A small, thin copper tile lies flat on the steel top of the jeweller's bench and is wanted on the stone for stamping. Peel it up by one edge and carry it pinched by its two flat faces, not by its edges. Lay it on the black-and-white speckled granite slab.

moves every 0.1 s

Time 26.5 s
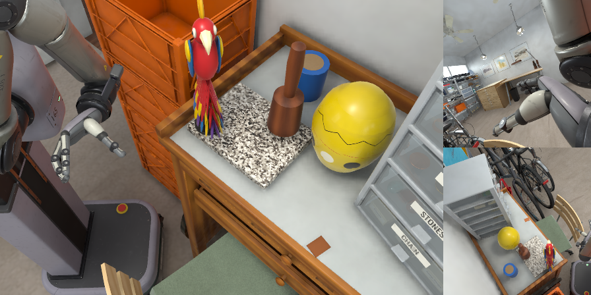C556 R443639336554517417422473444081t513490603i518589604m503590605r489590602e422574360

hold
Rm500499500
Ri498500500m500484499r500491501
Ri496500500m500463488r500464495
Ri496500500m501452468r502446473
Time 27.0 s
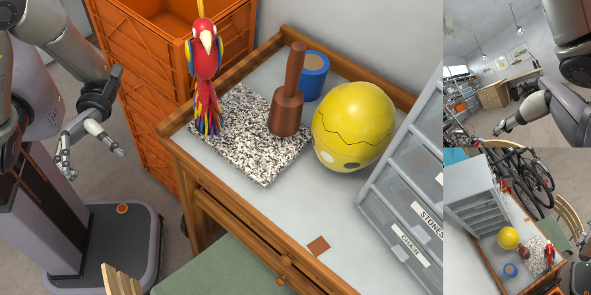C556 R443639336554517418422473444074t513490603i515589604m503564600r489567602e422574360

Ri497500500m502463463r502455456
Rm502483472r502478459
Rr501496477
Rm500498494
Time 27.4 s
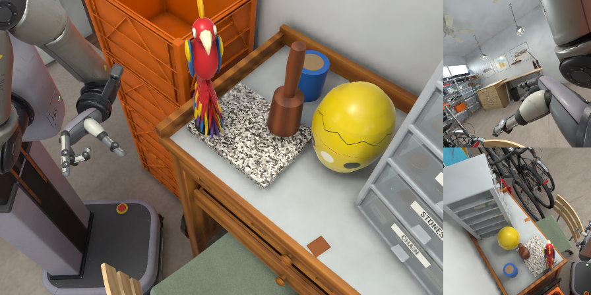C556 R443639336554517417422473444061t513490603i513589604m505537566r492533557e422574360

Rt500501500m500500496r500500497
R501501498502500498500t500509501i500492501
R502503495506501495500t500513501i500489501m500500498
R503505491510502491500t500515501i500487501
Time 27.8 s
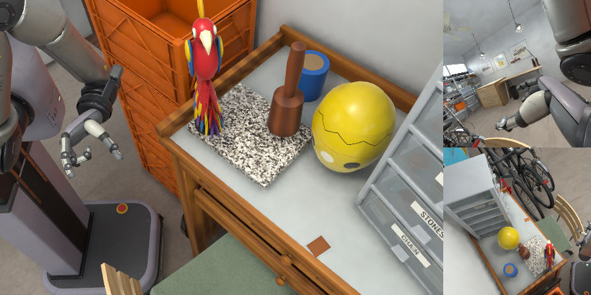C556 R444640335554518418421477443047t513499604i513580605m505537563r491533555e422574359

R505508488514504487500t500513500i500487500
R506510486517505485500t500513500i500487500
R507511486518505483500t500512500i500488500
R507511487518506483500t500506500i500496500
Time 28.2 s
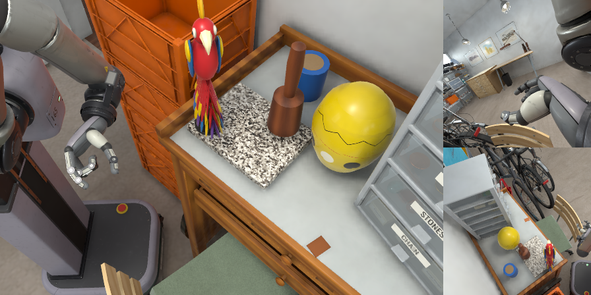C556 R446643331553524419416501445024t513514605i513565605m505536562r491533555e420572352

R507511488518506483500t501515498i501486498m500500498r500501498
R508511489518507482500t500502500i500497500m500501500r500501500
R508511489518507482500t500505499i500493499m500501500e496500463
R508511490517508482500t499496501i499504501m500500501r500500501e499503458
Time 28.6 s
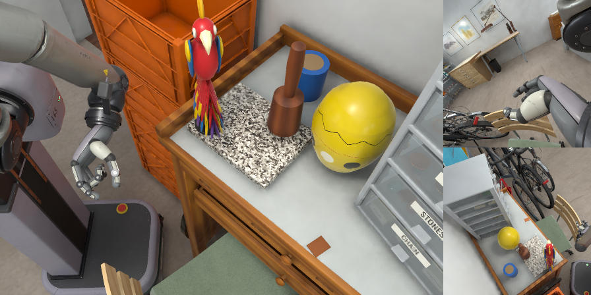C556 R448647327552529420415528455015t513520604i513558605m505537562r491534555e417571343

R508511491517509483500e502507451
R509511491517510483500e502510452
R509511493517510483500e502513450
R510511494517510483500e500515453
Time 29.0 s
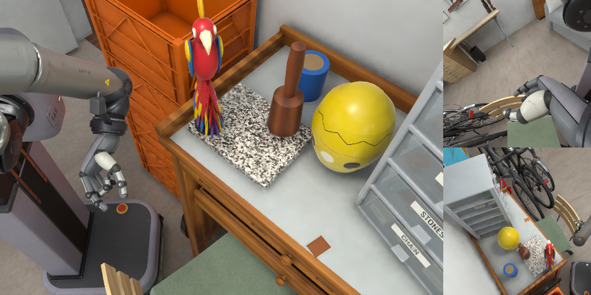C556 R451651324550535421419551471019t512518605i513562605m505537562r491534555e418574328

R510510494516511483500e500519452
R511510495516511484500e498520455
R511510496516512484500e499524454
R512510497516512484500e500529453
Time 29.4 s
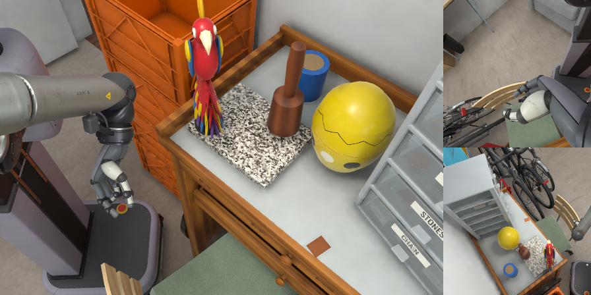C556 R454654322547541422427568492019t512518605i513562605m505537562r491534555e418580313

R512509497516513484500e499531455
R512509497516513484500e497533458
R513508497516513485500e496533462
R513508498515514485500e496535465
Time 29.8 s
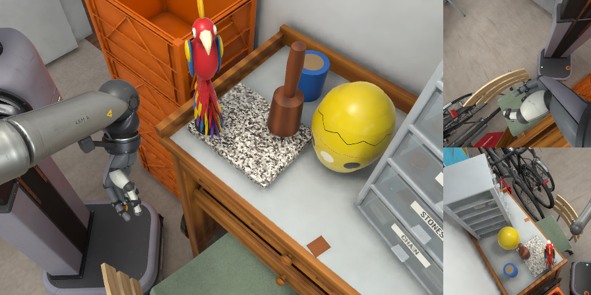C556 R458658321543547423441579515019t512518605i513562605m505537562r491534555e417590299

R514508499515514485500e497538467
R514508499516514485500e496541468
R515507499516515485500e494537473
R515506499516515486500e493535477
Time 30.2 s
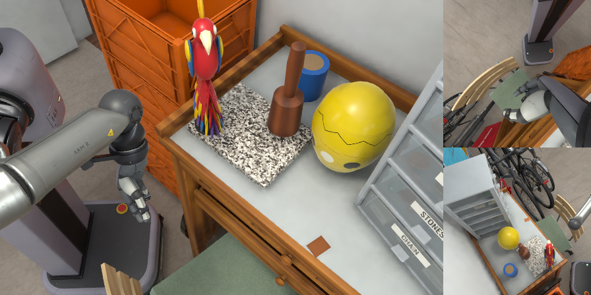C556 R463660320539554425459583538019t512518605i513562605m505537562r491534555e416602289

R515506500516515486500e493534480
R516505500516515487500e493532482
R516505500516515487500e493532484
R517505500516515487500e493530487
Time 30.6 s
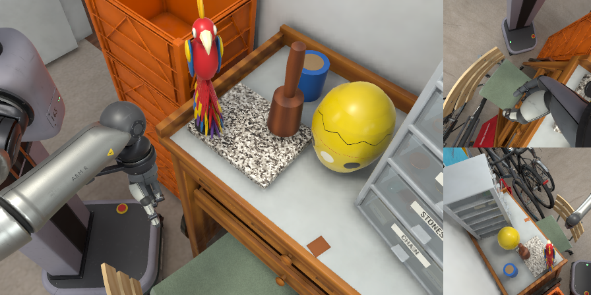C556 R468663320535562429479579558019t512518605i513562605m505537562r491534555e414612283

R517505500516516487500
R517504500516516488500
R518503500517516488500
R518503500517515488500
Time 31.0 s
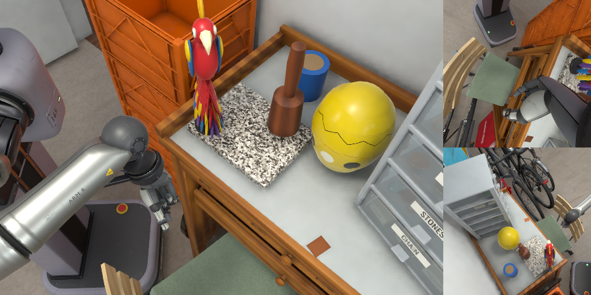C556 R474664320532570436500568573019t512518605i513562605m505537562r491534555e411620280

R519503500517515488500
R519502500517516489500
R520502500517516489500
R520501500517516489500
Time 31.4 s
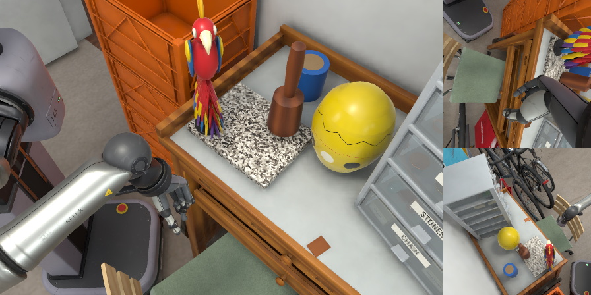C556 R480665320530577444522551583019t512518605i513562605m505537562r491534555e409625278

R520501499518515489500
R520501499518515489500
R520501498518515489500
R521500498518515490500
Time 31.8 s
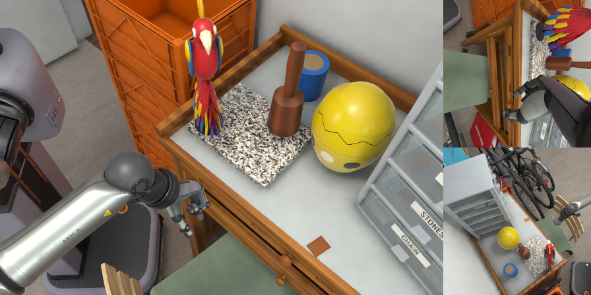C556 R486666319531583454539533586019t512518605i513562605m505537562r491534555e406630277

R521500498518515490500
R521499498519515490500
R521499498519515490500
R521499497519514490500
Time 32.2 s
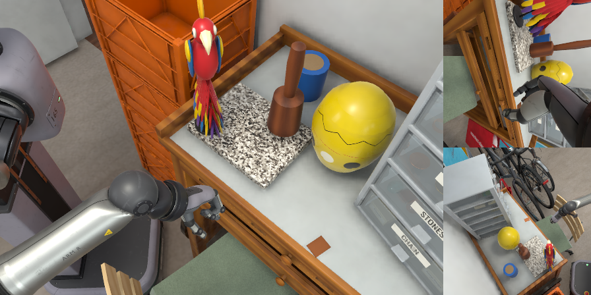C556 R493666319534589468558507581019t512518605i513562605m505537562r491534555e404634276

R521498496519514490500
R521498496520514490500
R521498496520513490500
R521499495520513490500
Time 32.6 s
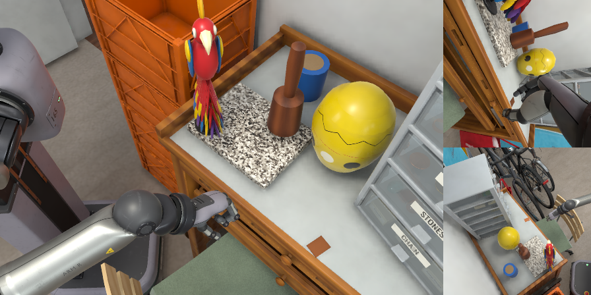C556 R500666318539590482569484571019t512518605i513562605m505537562r491534555e403638276

R522498495520512490500
R522498494521512490500
R521498494521512490500
R521498493521512490500
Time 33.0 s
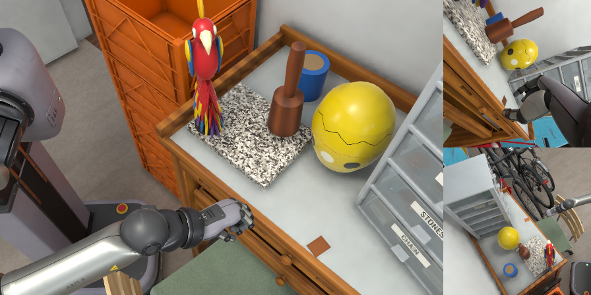C556 R507665316546588495574464557019t512518605i513562605m505537562r491534555e402639276

R520498493521511490500
R520498492521510489500
R521498492522510489500
R518499493520508490500
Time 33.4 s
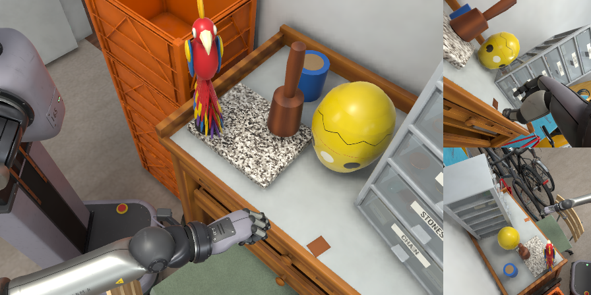C556 R515665314558581511574442534019t512518605i513562605m505537562r491534555e402639276

R515498494516506492500
R510499496513504494500
R506499499508502496500
hold
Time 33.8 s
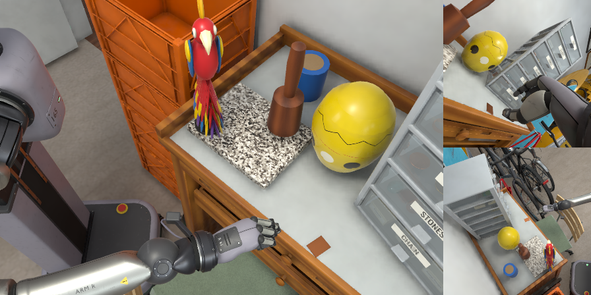C556 R518664312564575519571434522019t512518605i513562605m505537562r491534555e404637276

hold
hold
hold
hold
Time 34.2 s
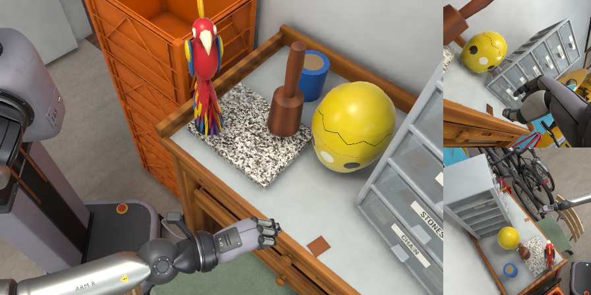C556 R519664312564574519571433522019t512518605i513562605m505537562r491534555e404637276

R505501500501504502500
R512502502503507504500
R520504504506512506500
R527505506509515507500e530492506
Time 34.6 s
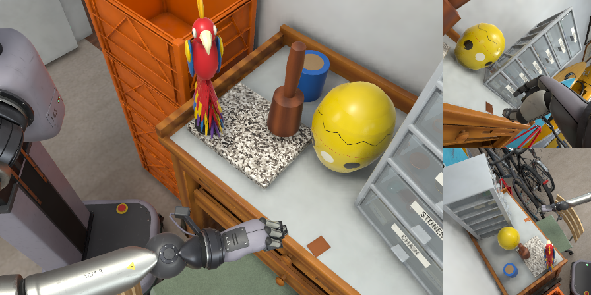C556 R522665312562577517576436513019t512518605i513562605m505537562r491534555e408635277

R529506507511518508500e534494509
R530507507511519509500e535493511
R528507506511519510500
R526507506511519510500
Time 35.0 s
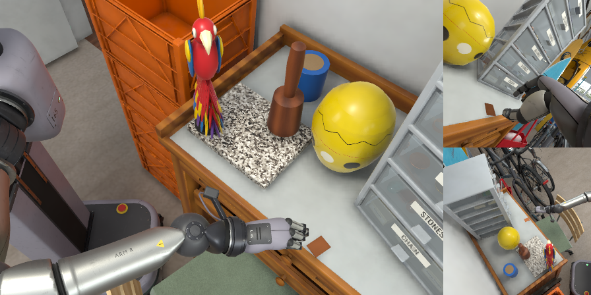C556 R532668314557581515582444489019t512518605i513562605m505537562r491534555e419632280

R524507505511520511500
R523508504511520511500
R521508504511520510500
R520508503511519510500
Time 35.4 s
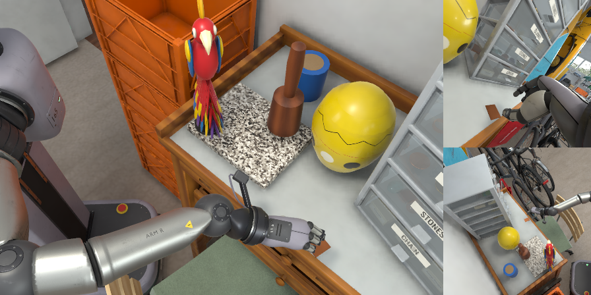C556 R539671315550586514583457465019t512518605i513562605m505537562r491534555e429629285

R518507503511519510500
R516507503510519510500
R513508503510520511500
R512509503510520511500
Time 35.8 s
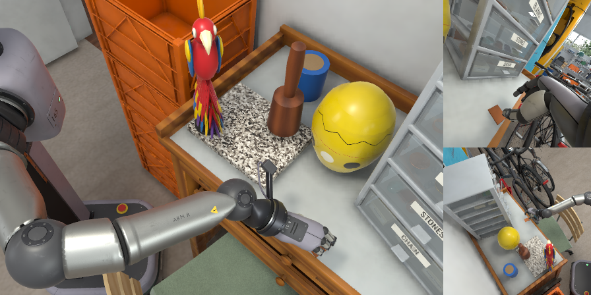C556 R544674315543589514577472443019t512518605i513562605m505537562r491534555e438626292

R510509502511520510500
R508508502511519510500
R506509502511519510500
R505509502510519510500
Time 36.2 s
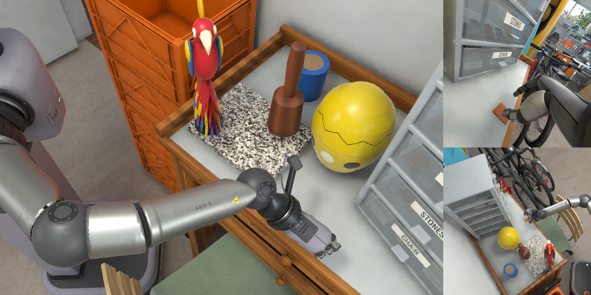C556 R547677316536592517565489425019t512518605i513562605m505537562r491534555e445626299

R503507501509516509500
R501505501507513507500
R500503501
R499501501502504502500
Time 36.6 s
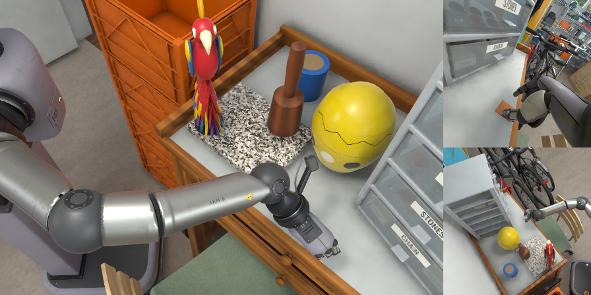C556 R548679316531593520556499417019t512518605i513562605m505537562r491534555e449626303

hold
R499499501
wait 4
R498498502
R498497502
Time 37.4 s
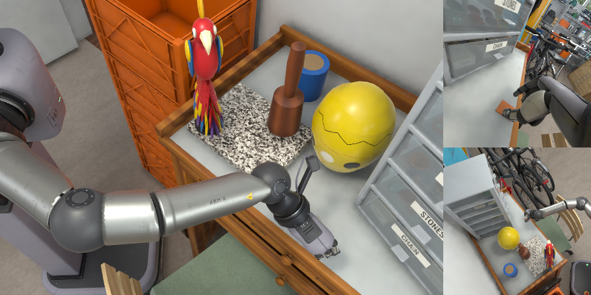C556 R548679316531593520555500416019t512518605i513562605m505537562r491534555e450626304

hold
hold
hold
R499510502
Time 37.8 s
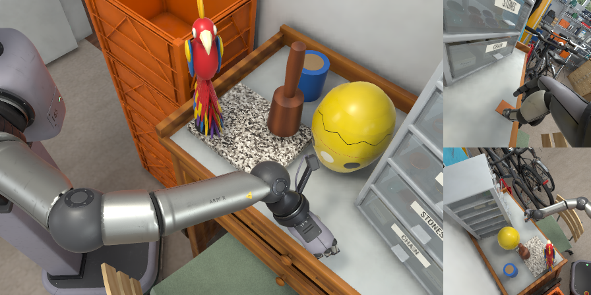C556 R547679316531593520554500416019t512518605i513562605m505537562r491534555e449626304

R498520502
R498523502e502511500
R498519502e502510500
R499513502e501508500
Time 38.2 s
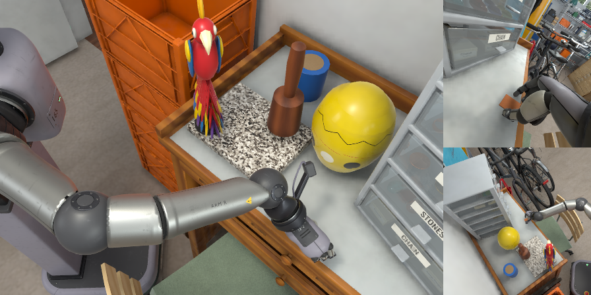C556 R547686317531593520554500416019t512518605i513562605m505537562r491534555e450628304

R499509501
R499506501
Rt500499500
Rt499498500
hold
Rt499498500
hold
Rt499503500i500496500
Rt499504500i500495500
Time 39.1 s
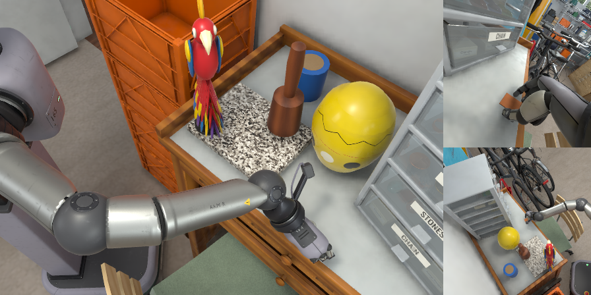C556 R547686317531593520555500416019t513518604i513561605m505537562r491534555e450629304

hold
Rt499505500i500494500
Ri500494500
Rt499505500i500494500
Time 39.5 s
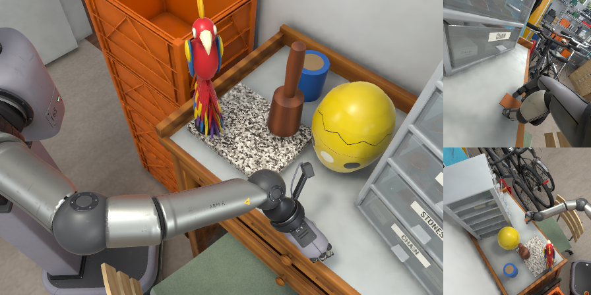C556 R547686317531593520555500416016t513519605i513558606m505537562r491534555e450629304

Rt499506500i500492500
Rt499505500i500492500
Rt499505500i500491499
Rt500505500i501489499
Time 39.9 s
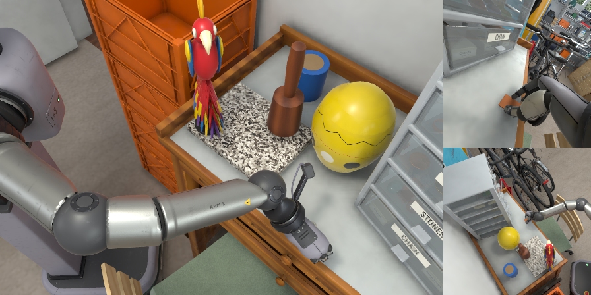C556 R547686316532593520554499416009t513524605i513554607m505537562r491534555e450629304

Rt499501499i501488498
Rt500502499
Rt500506498i501490496m500500499
Rt500508498i502489496m500500497r500500498
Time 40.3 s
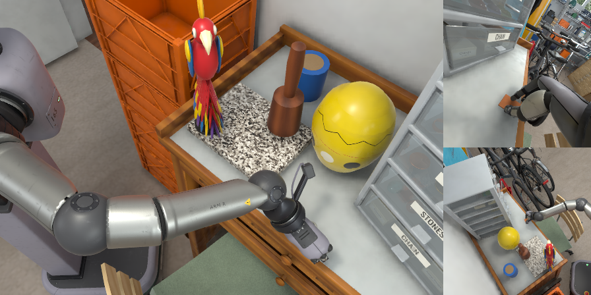C556 R547686316532593520554499416007t513524605i513550607m505537562r491534555e450629304

hold
R498505502500497503500m500500497r500500498
R499504502498493505500m500500497r500500498
R499504502497487506500
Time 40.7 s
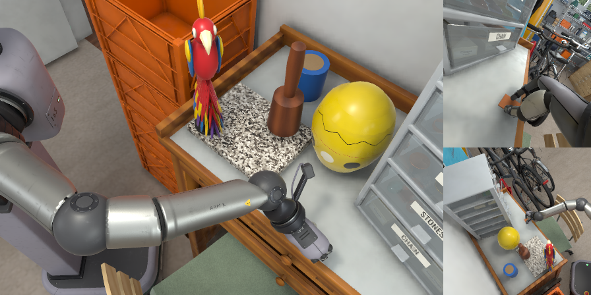C556 R547686316530593520557499418007t513524605i514551607m505537558r491534553e450629304

R498504502496483507500m500500498r500500498
R497504503495480507500
R496504504494478507500m500500499r500501498
R495504505493478507500
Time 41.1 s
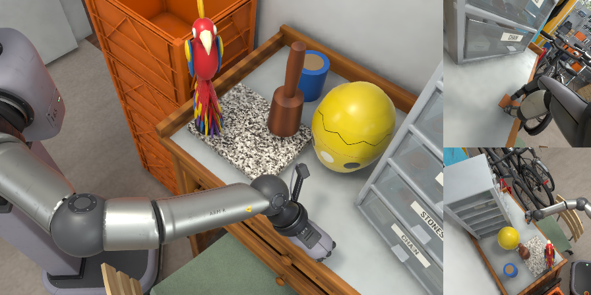C556 R546686317520596519572499430007t513524605i514551607m505537557r491534551e449629303

R494504506493478507500
R493504507492478506500
R492504508492477506500
R491504509492477506500e496503495
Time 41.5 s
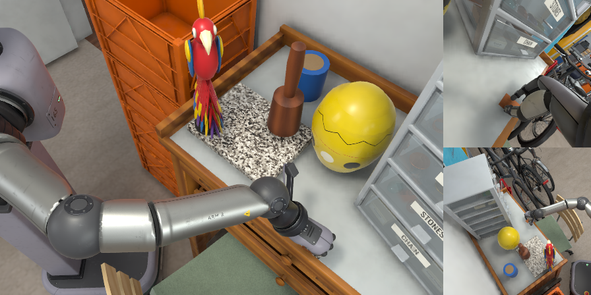C556 R544686318510598515586499450007t513524605i513551607m505537556r491535550e449628302

R490504510491477505500
R488504511491478505500
R487504512491478504500
R486504513492478503500
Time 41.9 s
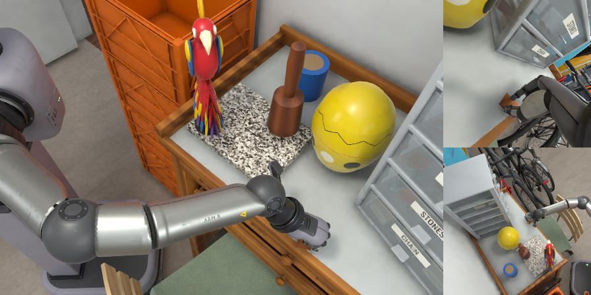C556 R541686321503600507596499472007t513524605i513551607m505537556r491535550e447628300

R485504514493478503500
R483504515493478502500
R482504516494477502500
R481504517494477501500
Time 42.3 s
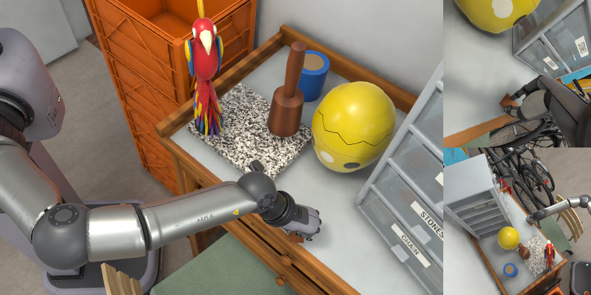C556 R537686324501600500600499493007t513524605i513551607m505537556r491535550e445627298

R480504517495477501500
R479504518495478501500e491504490
R477504519496478501500
R476504520496478500500
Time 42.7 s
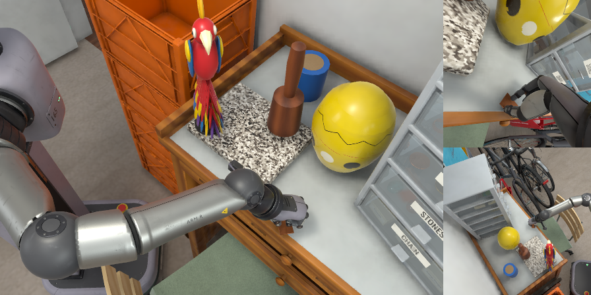C556 R531686330502600494598499520007t513524605i513551607m505537556r491535550e442627295

R476504521496477500500
R475504522496477500500
R474504523497477500500
R473504523497478500500
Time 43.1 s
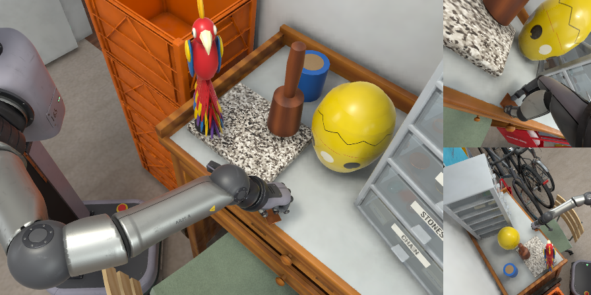C556 R524686336506599491590499543007t513524605i513550606m505537556r491535550e438627292

R472504524497478500500
R471505525498478500500
R471505525498478500500
R474505523498481500500
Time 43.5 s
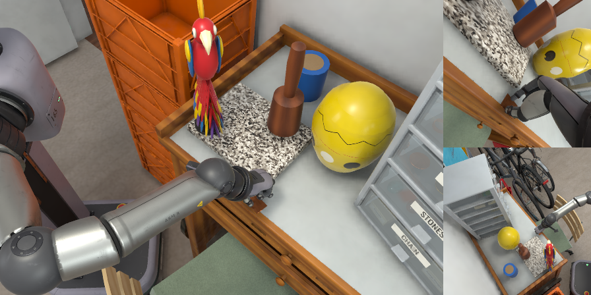C556 R515686343509599490577499563007t511524605i513550606m505537556r491535550e435627289

R478505519498485500500
R485504513499490500500
hold
hold
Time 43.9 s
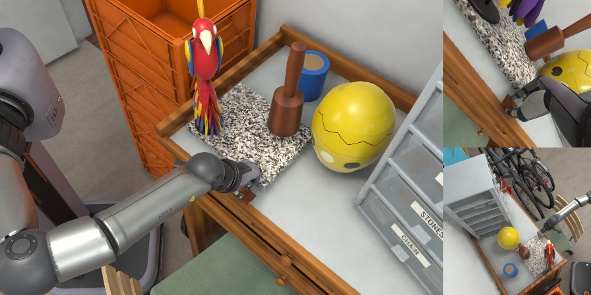C556 R510686348512599490568499573007t511524605i513550606m505537556r491535550e434628289

hold
hold
R498503501t502508498i501492497
R498501501501500500500t502504499i501498499m500500502r500499502
R496499499506499497500t502499500i500505499r500499504
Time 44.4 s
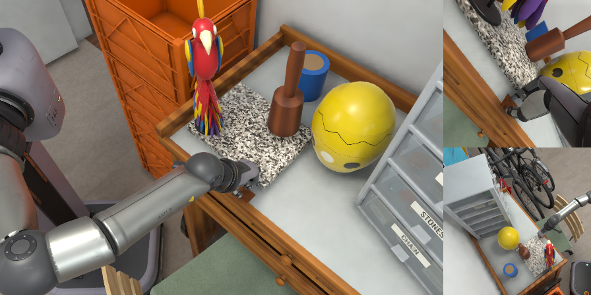C556 R510686348512599491568499574007t511524605i513550606m505537557r491535551e434628288

R495497496511499493500t502497500i500508499m500498504r500499505
R494495494516498489500i499508499m500499503
R494493493518498487500t500502500i499500500m500499503
R493493493519498487500t500504500r500500501
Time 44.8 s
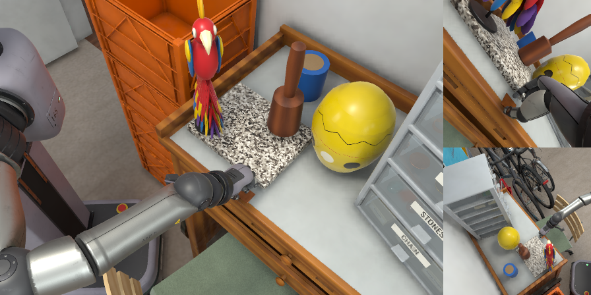C556 R509685347523597507565479573011t513523605i513556605m505535561r491534555e427631284

R494493493519498487500m500501501
R494495494519498487500m500501501
R495496493519499487500
R495497493518499487500i500499500
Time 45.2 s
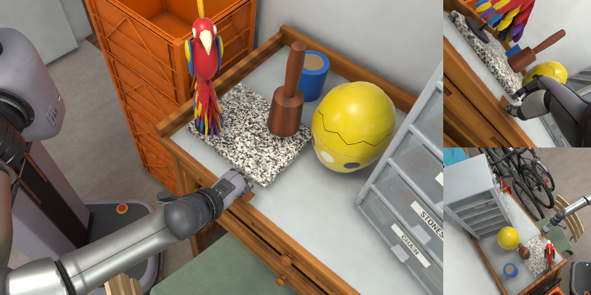C556 R507683345535589528558455568007t513526605i513553605m505536562r491534555e419637280

R496498493517499487500
R496499494516499488500
R497500494516499488500
R497501494517499487500
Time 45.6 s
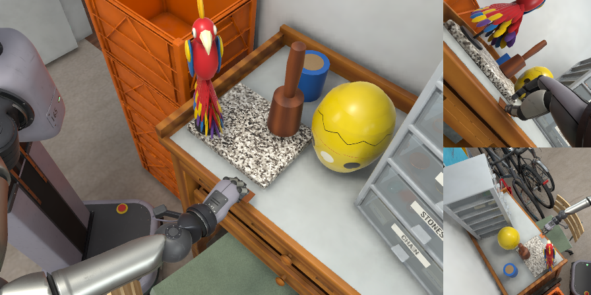C556 R506683344545577544550437559006t513526605i513553605m505536562r491534555e413643278

R497501494518500486500
R498502494519500486500
R499502495519500486500e497522503
R499503496518500487500
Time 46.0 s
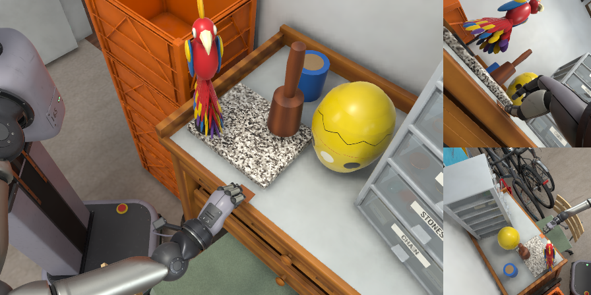C556 R505683343555559559539419544006t513526605i513553605m505536562r491534555e411649278

R499504496515500489500
R499503497510500492500
hold
hold
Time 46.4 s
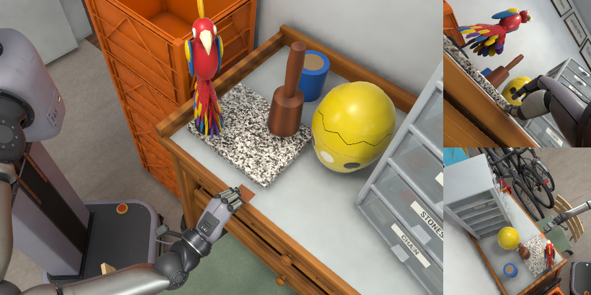C556 R505683342559548565532412535006t513526605i513553605m505536562r491534555e411654279

R499500501501500499500
hold
hold
hold
R500500502
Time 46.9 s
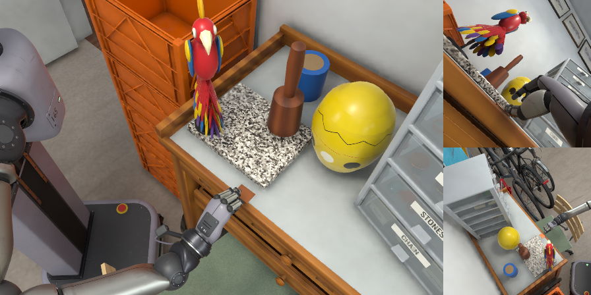C556 R505683342560547565532412535006t513526605i513553605m505536562r491534555e411654279

R502501503
R506501508
R511500512
R512500514
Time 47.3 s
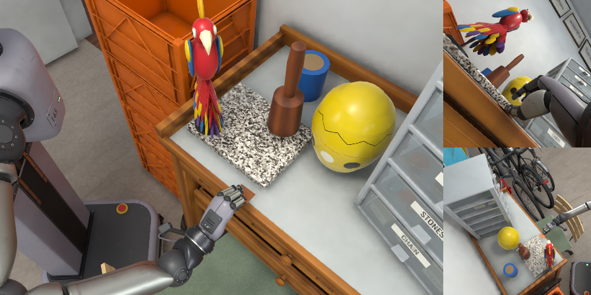C556 R507684344559547565531412534006t513526605i513553605m505536562r491534555e412656280

R511500513499500501500
R507501509496500504500
R504501506493500507500
R502501505490500509500
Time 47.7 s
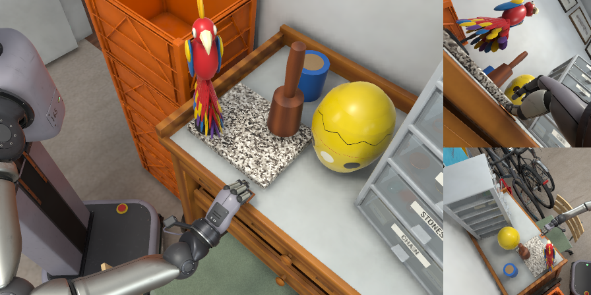C556 R510684346557552563535415538004t513528604i513553605m505536562r491534555e415657281

R503500504490500509500
R504500505492500507500t499496501
R504500505
R505500506t499495501
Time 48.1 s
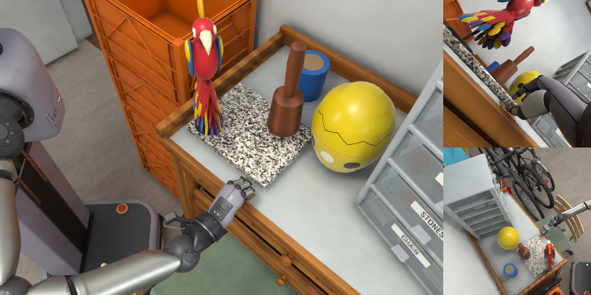C556 R510684347553561559541421545004t513528604i513553605m505536562r491534555e416654281

R506500507
R505500506t500494501
hold
hold
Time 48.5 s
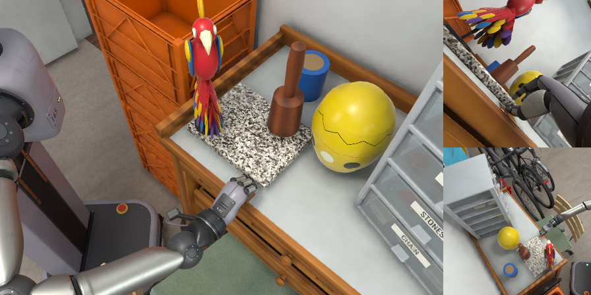C556 R512684349553562558542421545005t513527604i513553605m505536562r491534555e417654281

Rt500494501
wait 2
R502501503
R503501504t500494501
hold
Rt500494501
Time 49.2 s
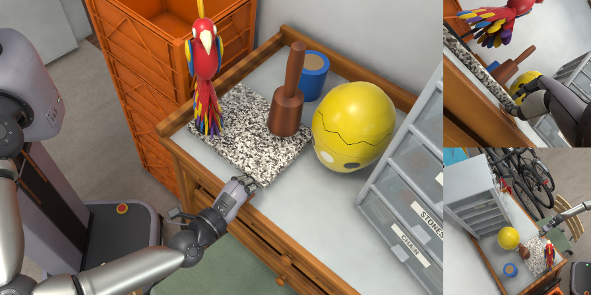C556 R512684349553562558542421546005t513527604i513553605m505536562r491534555e418654281

hold
hold
R499499501
R497496499
R491495492t500494501
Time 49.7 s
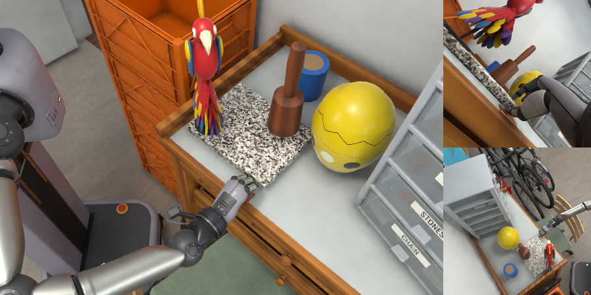C556 R512684349553562558542421546007t513525605i513553605m505536562r491534555e417654281

R485496485t500494501
R483498483
R484501485t500498500
R490503490t500499500
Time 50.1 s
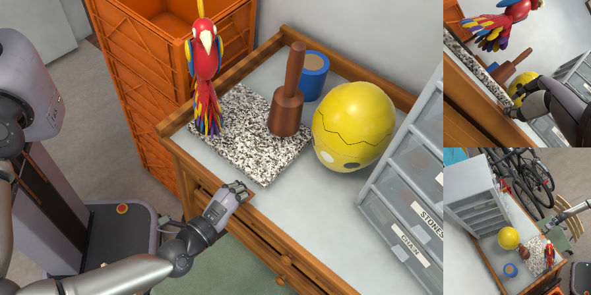C556 R507683344553562558542421545011t513521605i513553605m505536562r491534555e413651279

R495504496t500503500
R500503500t500504500
R502502504t500504499
R505500507t500503499
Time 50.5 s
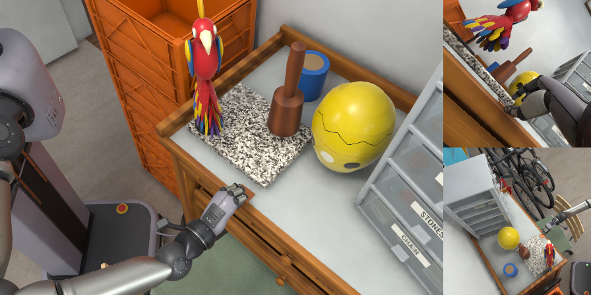C556 R507684344553562559542421545007t513525605i513553605m505536562r491534555e412651279

R507499509
R508499510
R508500510
hold
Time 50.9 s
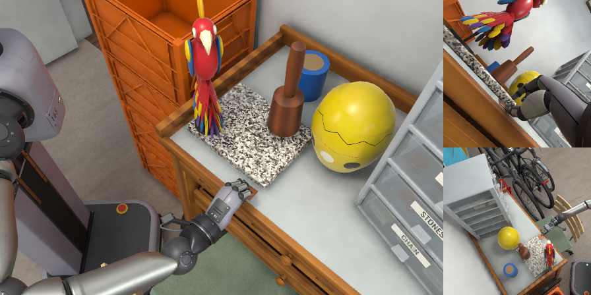C556 R509684346553562559542421545006t513526604i513553605m505536562r491534555e414652280

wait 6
R500500501
hold
hold
hold
R503500504t500499501
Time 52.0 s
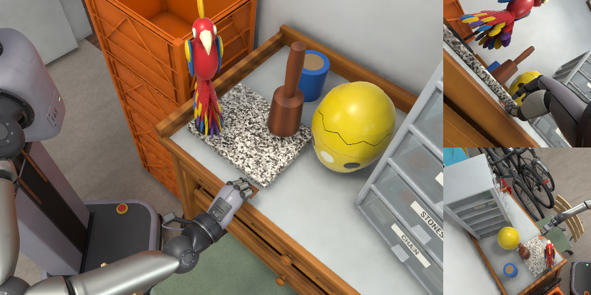C556 R510684347553562558542421545005t513527604i513553605m505536562r491534555e415653280

R505500507
R507500509
R507500508
R505500507
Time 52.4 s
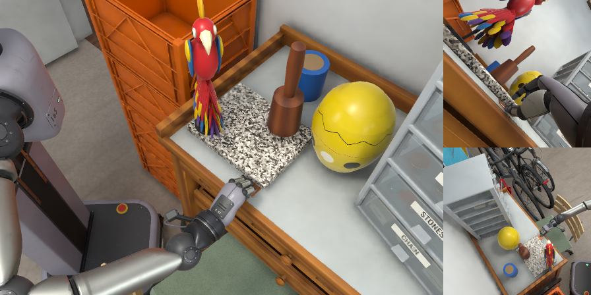C556 R511684348553562558542421545006t513526605i513553605m505536562r491534555e417654281

Rt499500500
hold
R504503505
Rt500502499
Rt500503499
hold
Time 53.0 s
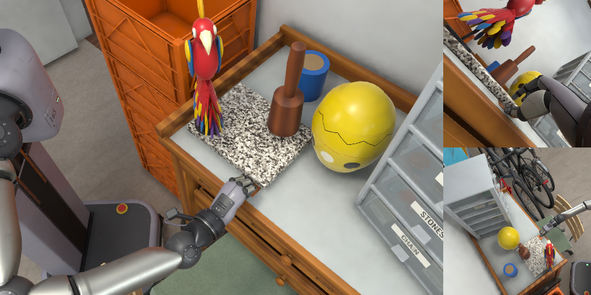C556 R511684349553562558542421546008t512524605i513553605m505536562r491534555e417654281

R503503504t500504499
R503502503
R503499503
R503495504t500504500
R503493504502500498500
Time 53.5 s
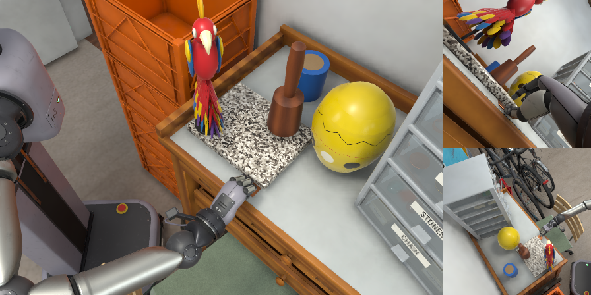C556 R511683349553562558542422546010t512522605i513553605m505536562r491534555e417654281

R503491504504500496500t500506499
R504491505506500494500t500508499
R504492506509499492500t500510498
R505494507511499490500t500510498
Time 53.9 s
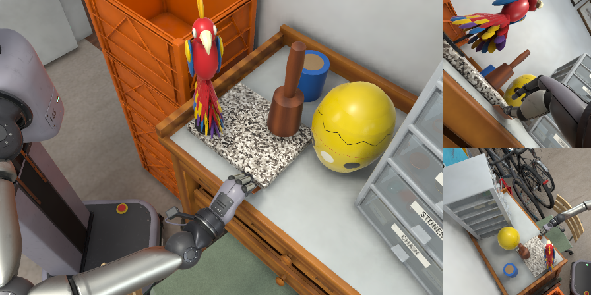C556 R511680349556555562537416540006t512526605i513553605m505536562r491534555e417655281

R506497508513500488500t500510498
R507499507514500487500
R505499504514500487500t501499500
R503499503511500491500t500496501
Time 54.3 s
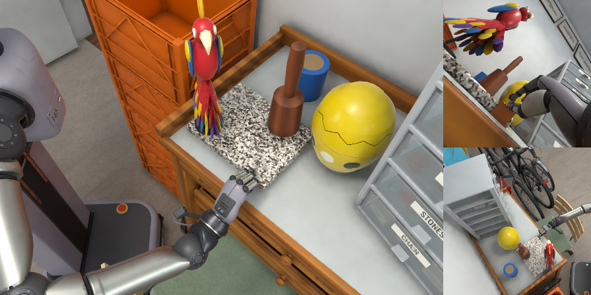C556 R514679351562537569525407528000t513533603i513553605m505536562r491534555e418662284

R503500504506501495500t500495501
R502502504t500495501
R501503503t500495501
R500504502497500502500
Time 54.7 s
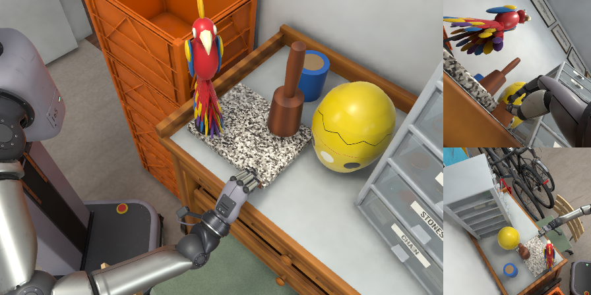C556 R515679352563533570522406524005t513527604i513553605m505536562r491534555e419665286

R500503502494500505500t500496501i500502500
R500502502490500509500
R500501502486500513500t500498500
R501500503484500515500
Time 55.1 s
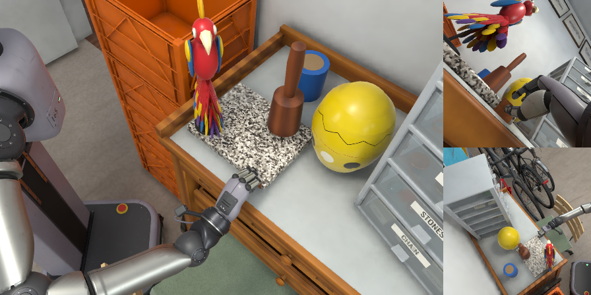C556 R515681352559547566532412535008t512524605i513554605m505536562r491534555e419661284

R503501504483500515500
R503504504483500515500
R503506503484500514500
R499505498488501510500
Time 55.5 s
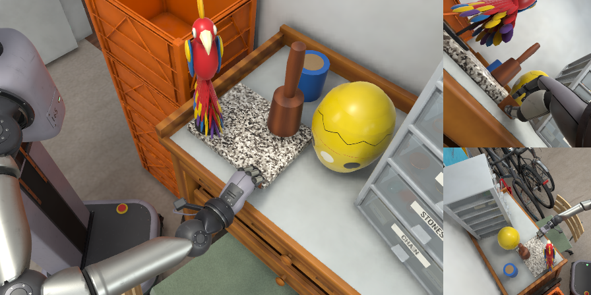C556 R515683353549567556545426550009t512524604i513554605m505536562r491534555e422653283

R496502495t500501500i500499500
R493500493t500505499i500495499r500500499
R493498494499500501500t500502500i500498500r500499500
R494499496t500504499i500496499r500500499
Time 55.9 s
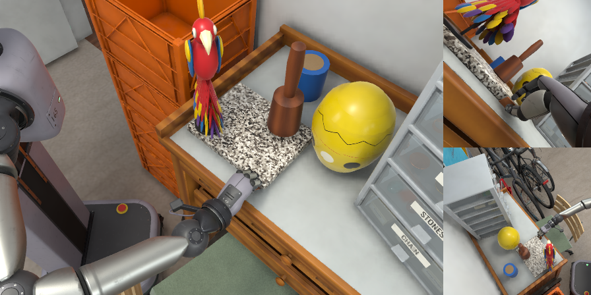C556 R513684351548571552548429552005t513527604i513552605m505536562r491534555e421649281

R496501497t500498500i500498500r500500501
R498503499t500501500
R500503501t501505499i501495499m500500499r500500499
Rt500501501i500499501m500500501r501500500
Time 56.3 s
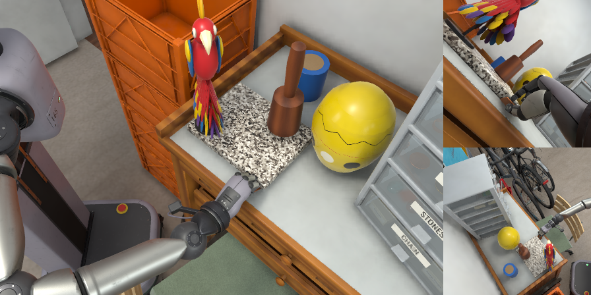C556 R513684350547571552548429552000t513529604i514548605m505536562r491534555e420649281

Rt500501500i500499500r501500500
R500500501t500504499i500496499m500500499r500500499
Rt500504500i500496500m500501500r499500500
hold
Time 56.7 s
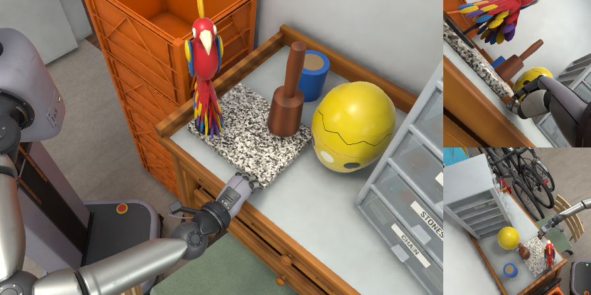C556 R513685350547571552548429552000t513532604i514545605m505537562r492534555e420649281

Rt500502501i500498501m500500501r500500501
Rt500503501i501497500
Rt500501499i500498499
Rt500505498i501494498m500500499r500500499
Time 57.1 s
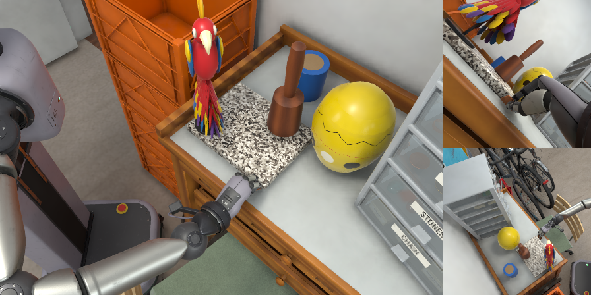C556 R513685350547571552548429552000t513532605i514544606m505537563r492534555e420649281

Rt501509496i502490496m500500497r500500497
Rt501512495i502491496
Rt501514495m500500497
R499498501t501516495i501490496m500500497r500500498
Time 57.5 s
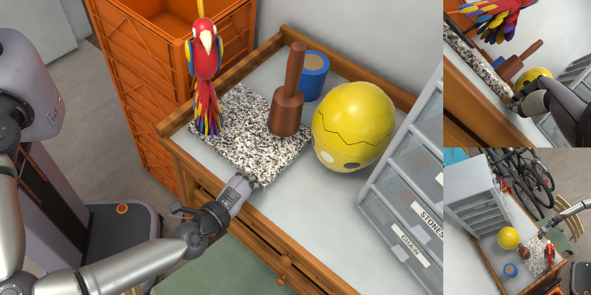C556 R513685350547571553548429552000t513531604i515541605m505537559r492534553e420649281

R499496500t501515496r500500498
R498491500m500500497r500500498
R498487500501500499500
R499482501504500496500t502515495m500500497r500500498
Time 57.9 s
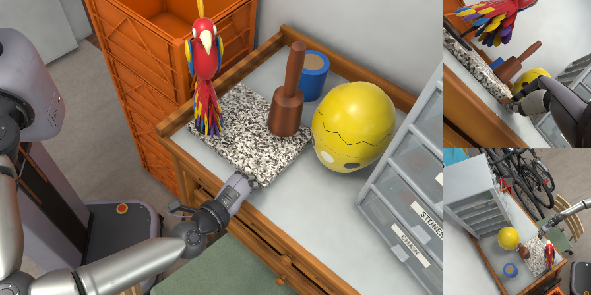C556 R513682350548570553547429552000t512532605i514541605m505537556r492534550e420648281

R500480502508500493500
R501485502507500493500
Rt503516495i501491497m500501498r500501498
R501496501502500498500
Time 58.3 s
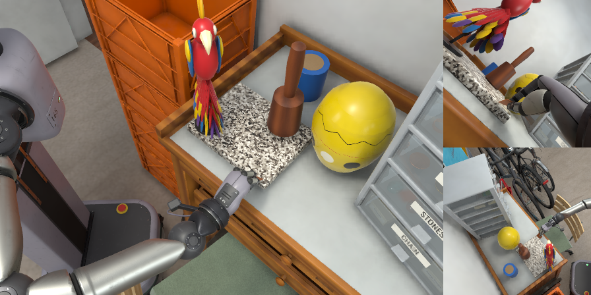C556 R513677350552563557543423547000t511532605i514541605m505537554r492534548e418650281

R500498501t505516495
hold
Rr500501499
R500499503
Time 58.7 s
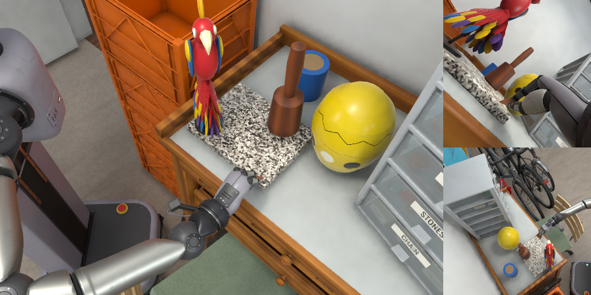C556 R513677351552563558542422546000t511533605i514542605m505538553r492535547e418650281

R504495513502500498500
R509491525505500495500t506514495r500501500
R515495534507500493500
R518501536508500493500
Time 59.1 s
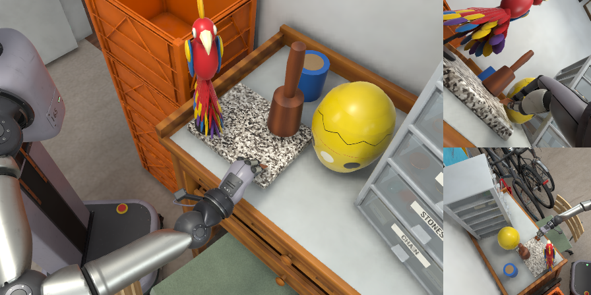C556 R516675358555557561538418542000t511533605i514542605m505538553r492536547e422654283

R517507532507500494500
R513510525506500495500
R508511515t507515494
R503511508
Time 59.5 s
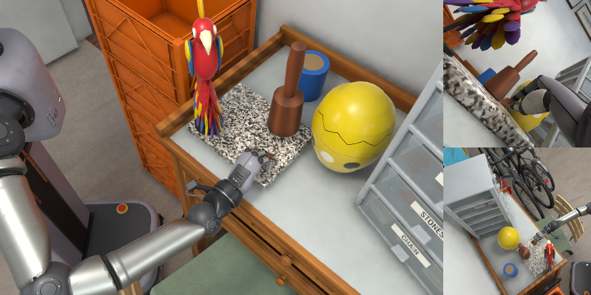C556 R521678365557551564534414537000t511534605i514542605m505538553r492536547e427663289

R501508503
R500504502t505511496i502492497
R500499502t501504499i500497499
R501495503t499499500i500501500
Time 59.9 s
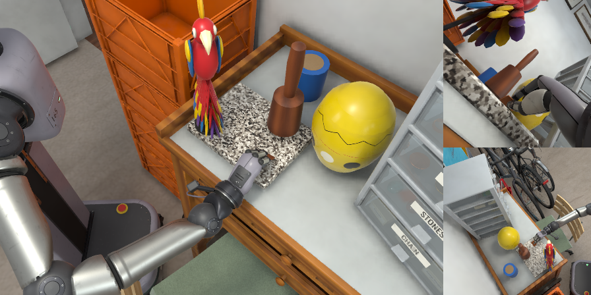C556 R521680366558550565534413537000t512533605i514544606m505538553r492536547e428665290

R501493504t499497500i499502500
R501493503t500496500i500503500
Rt500496500i499505500
R499497500t501490500i499511500m500500503r500499504
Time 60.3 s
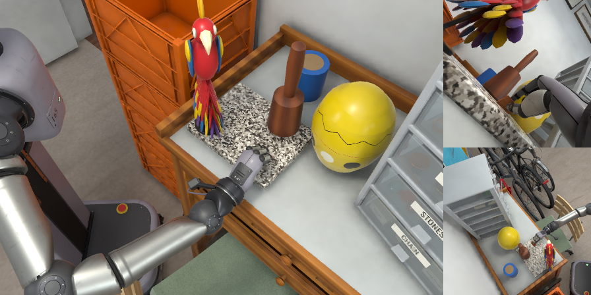C556 R521678366558550565534414537001t511529605i513547606m506538553r492536547e428664290

R497498498t501492500m500500504
R495499496m500499507r500499504
R493499495t501499500r500499504
R492499494m500500503r500499504
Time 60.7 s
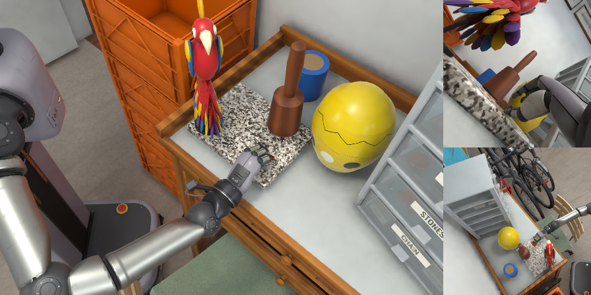C556 R520678365558550565534414537011t513523605i513556606m506537560r492535552e427664289

R492499493t500500499m500500502r500499504
R492499492m500500502
hold
hold
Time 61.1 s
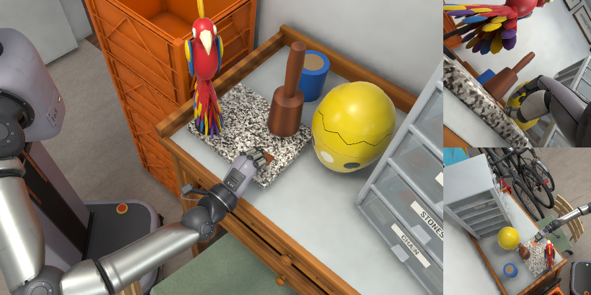C556 R518678363558550565534413537011t513523604i513556606m506537561r492534555e425663287

Rm500500501
hold
hold
R493498493499500500500t500491501i500508500
R486495485498500501500i500509500
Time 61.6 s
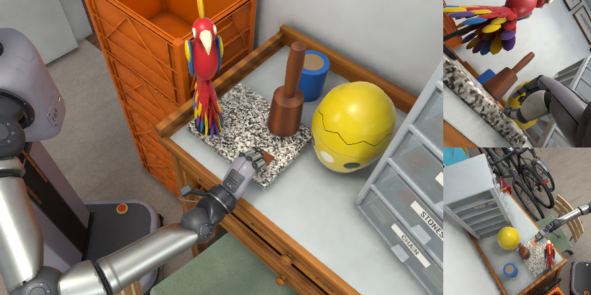C556 R517677361558550564534414537015t513520604i513560606m506537562r492534555e424662287

R478487474497500502500t500491500
R473480465497500503500t500492500
R471471461497500503500
R473466461497500503500t500499500
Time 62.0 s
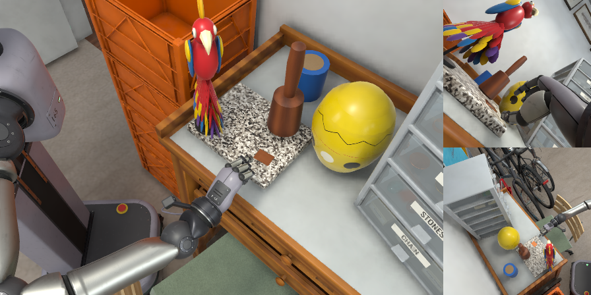C556 R509671350556554562537416540026t512512604i513565606m506537562r492534555e415653280

R478467467497500503500
R484473474
R491482484498500502500
R496490492499500501500
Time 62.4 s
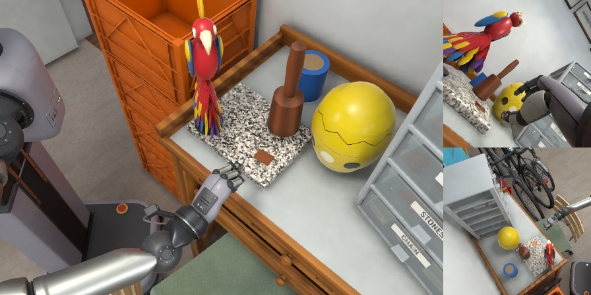C556 R504663342555557561539418542026t513513604i513565606m506537562r492534555e407642276

R498496498
hold
hold
hold
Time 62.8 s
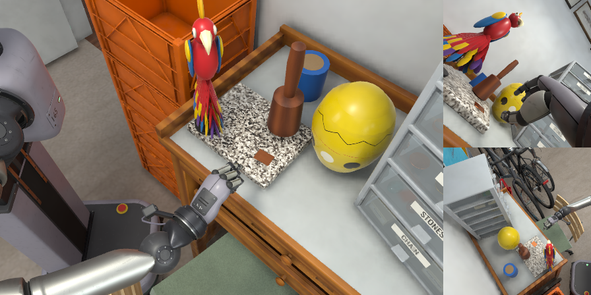C556 R504663341555557561539418542026t513513604i513565606m506537562r492534555e406641276

hold
hold
hold
hold
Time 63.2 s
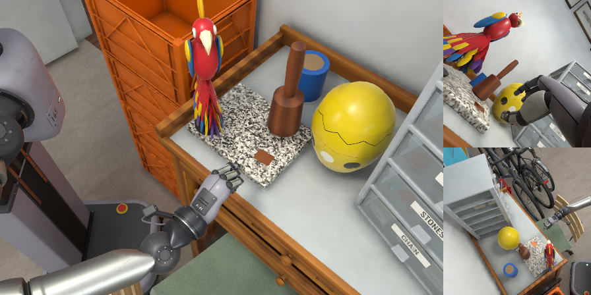C556 R504663341555557561539418542026t513513604i513565606m506537562r492534555e406641276

done
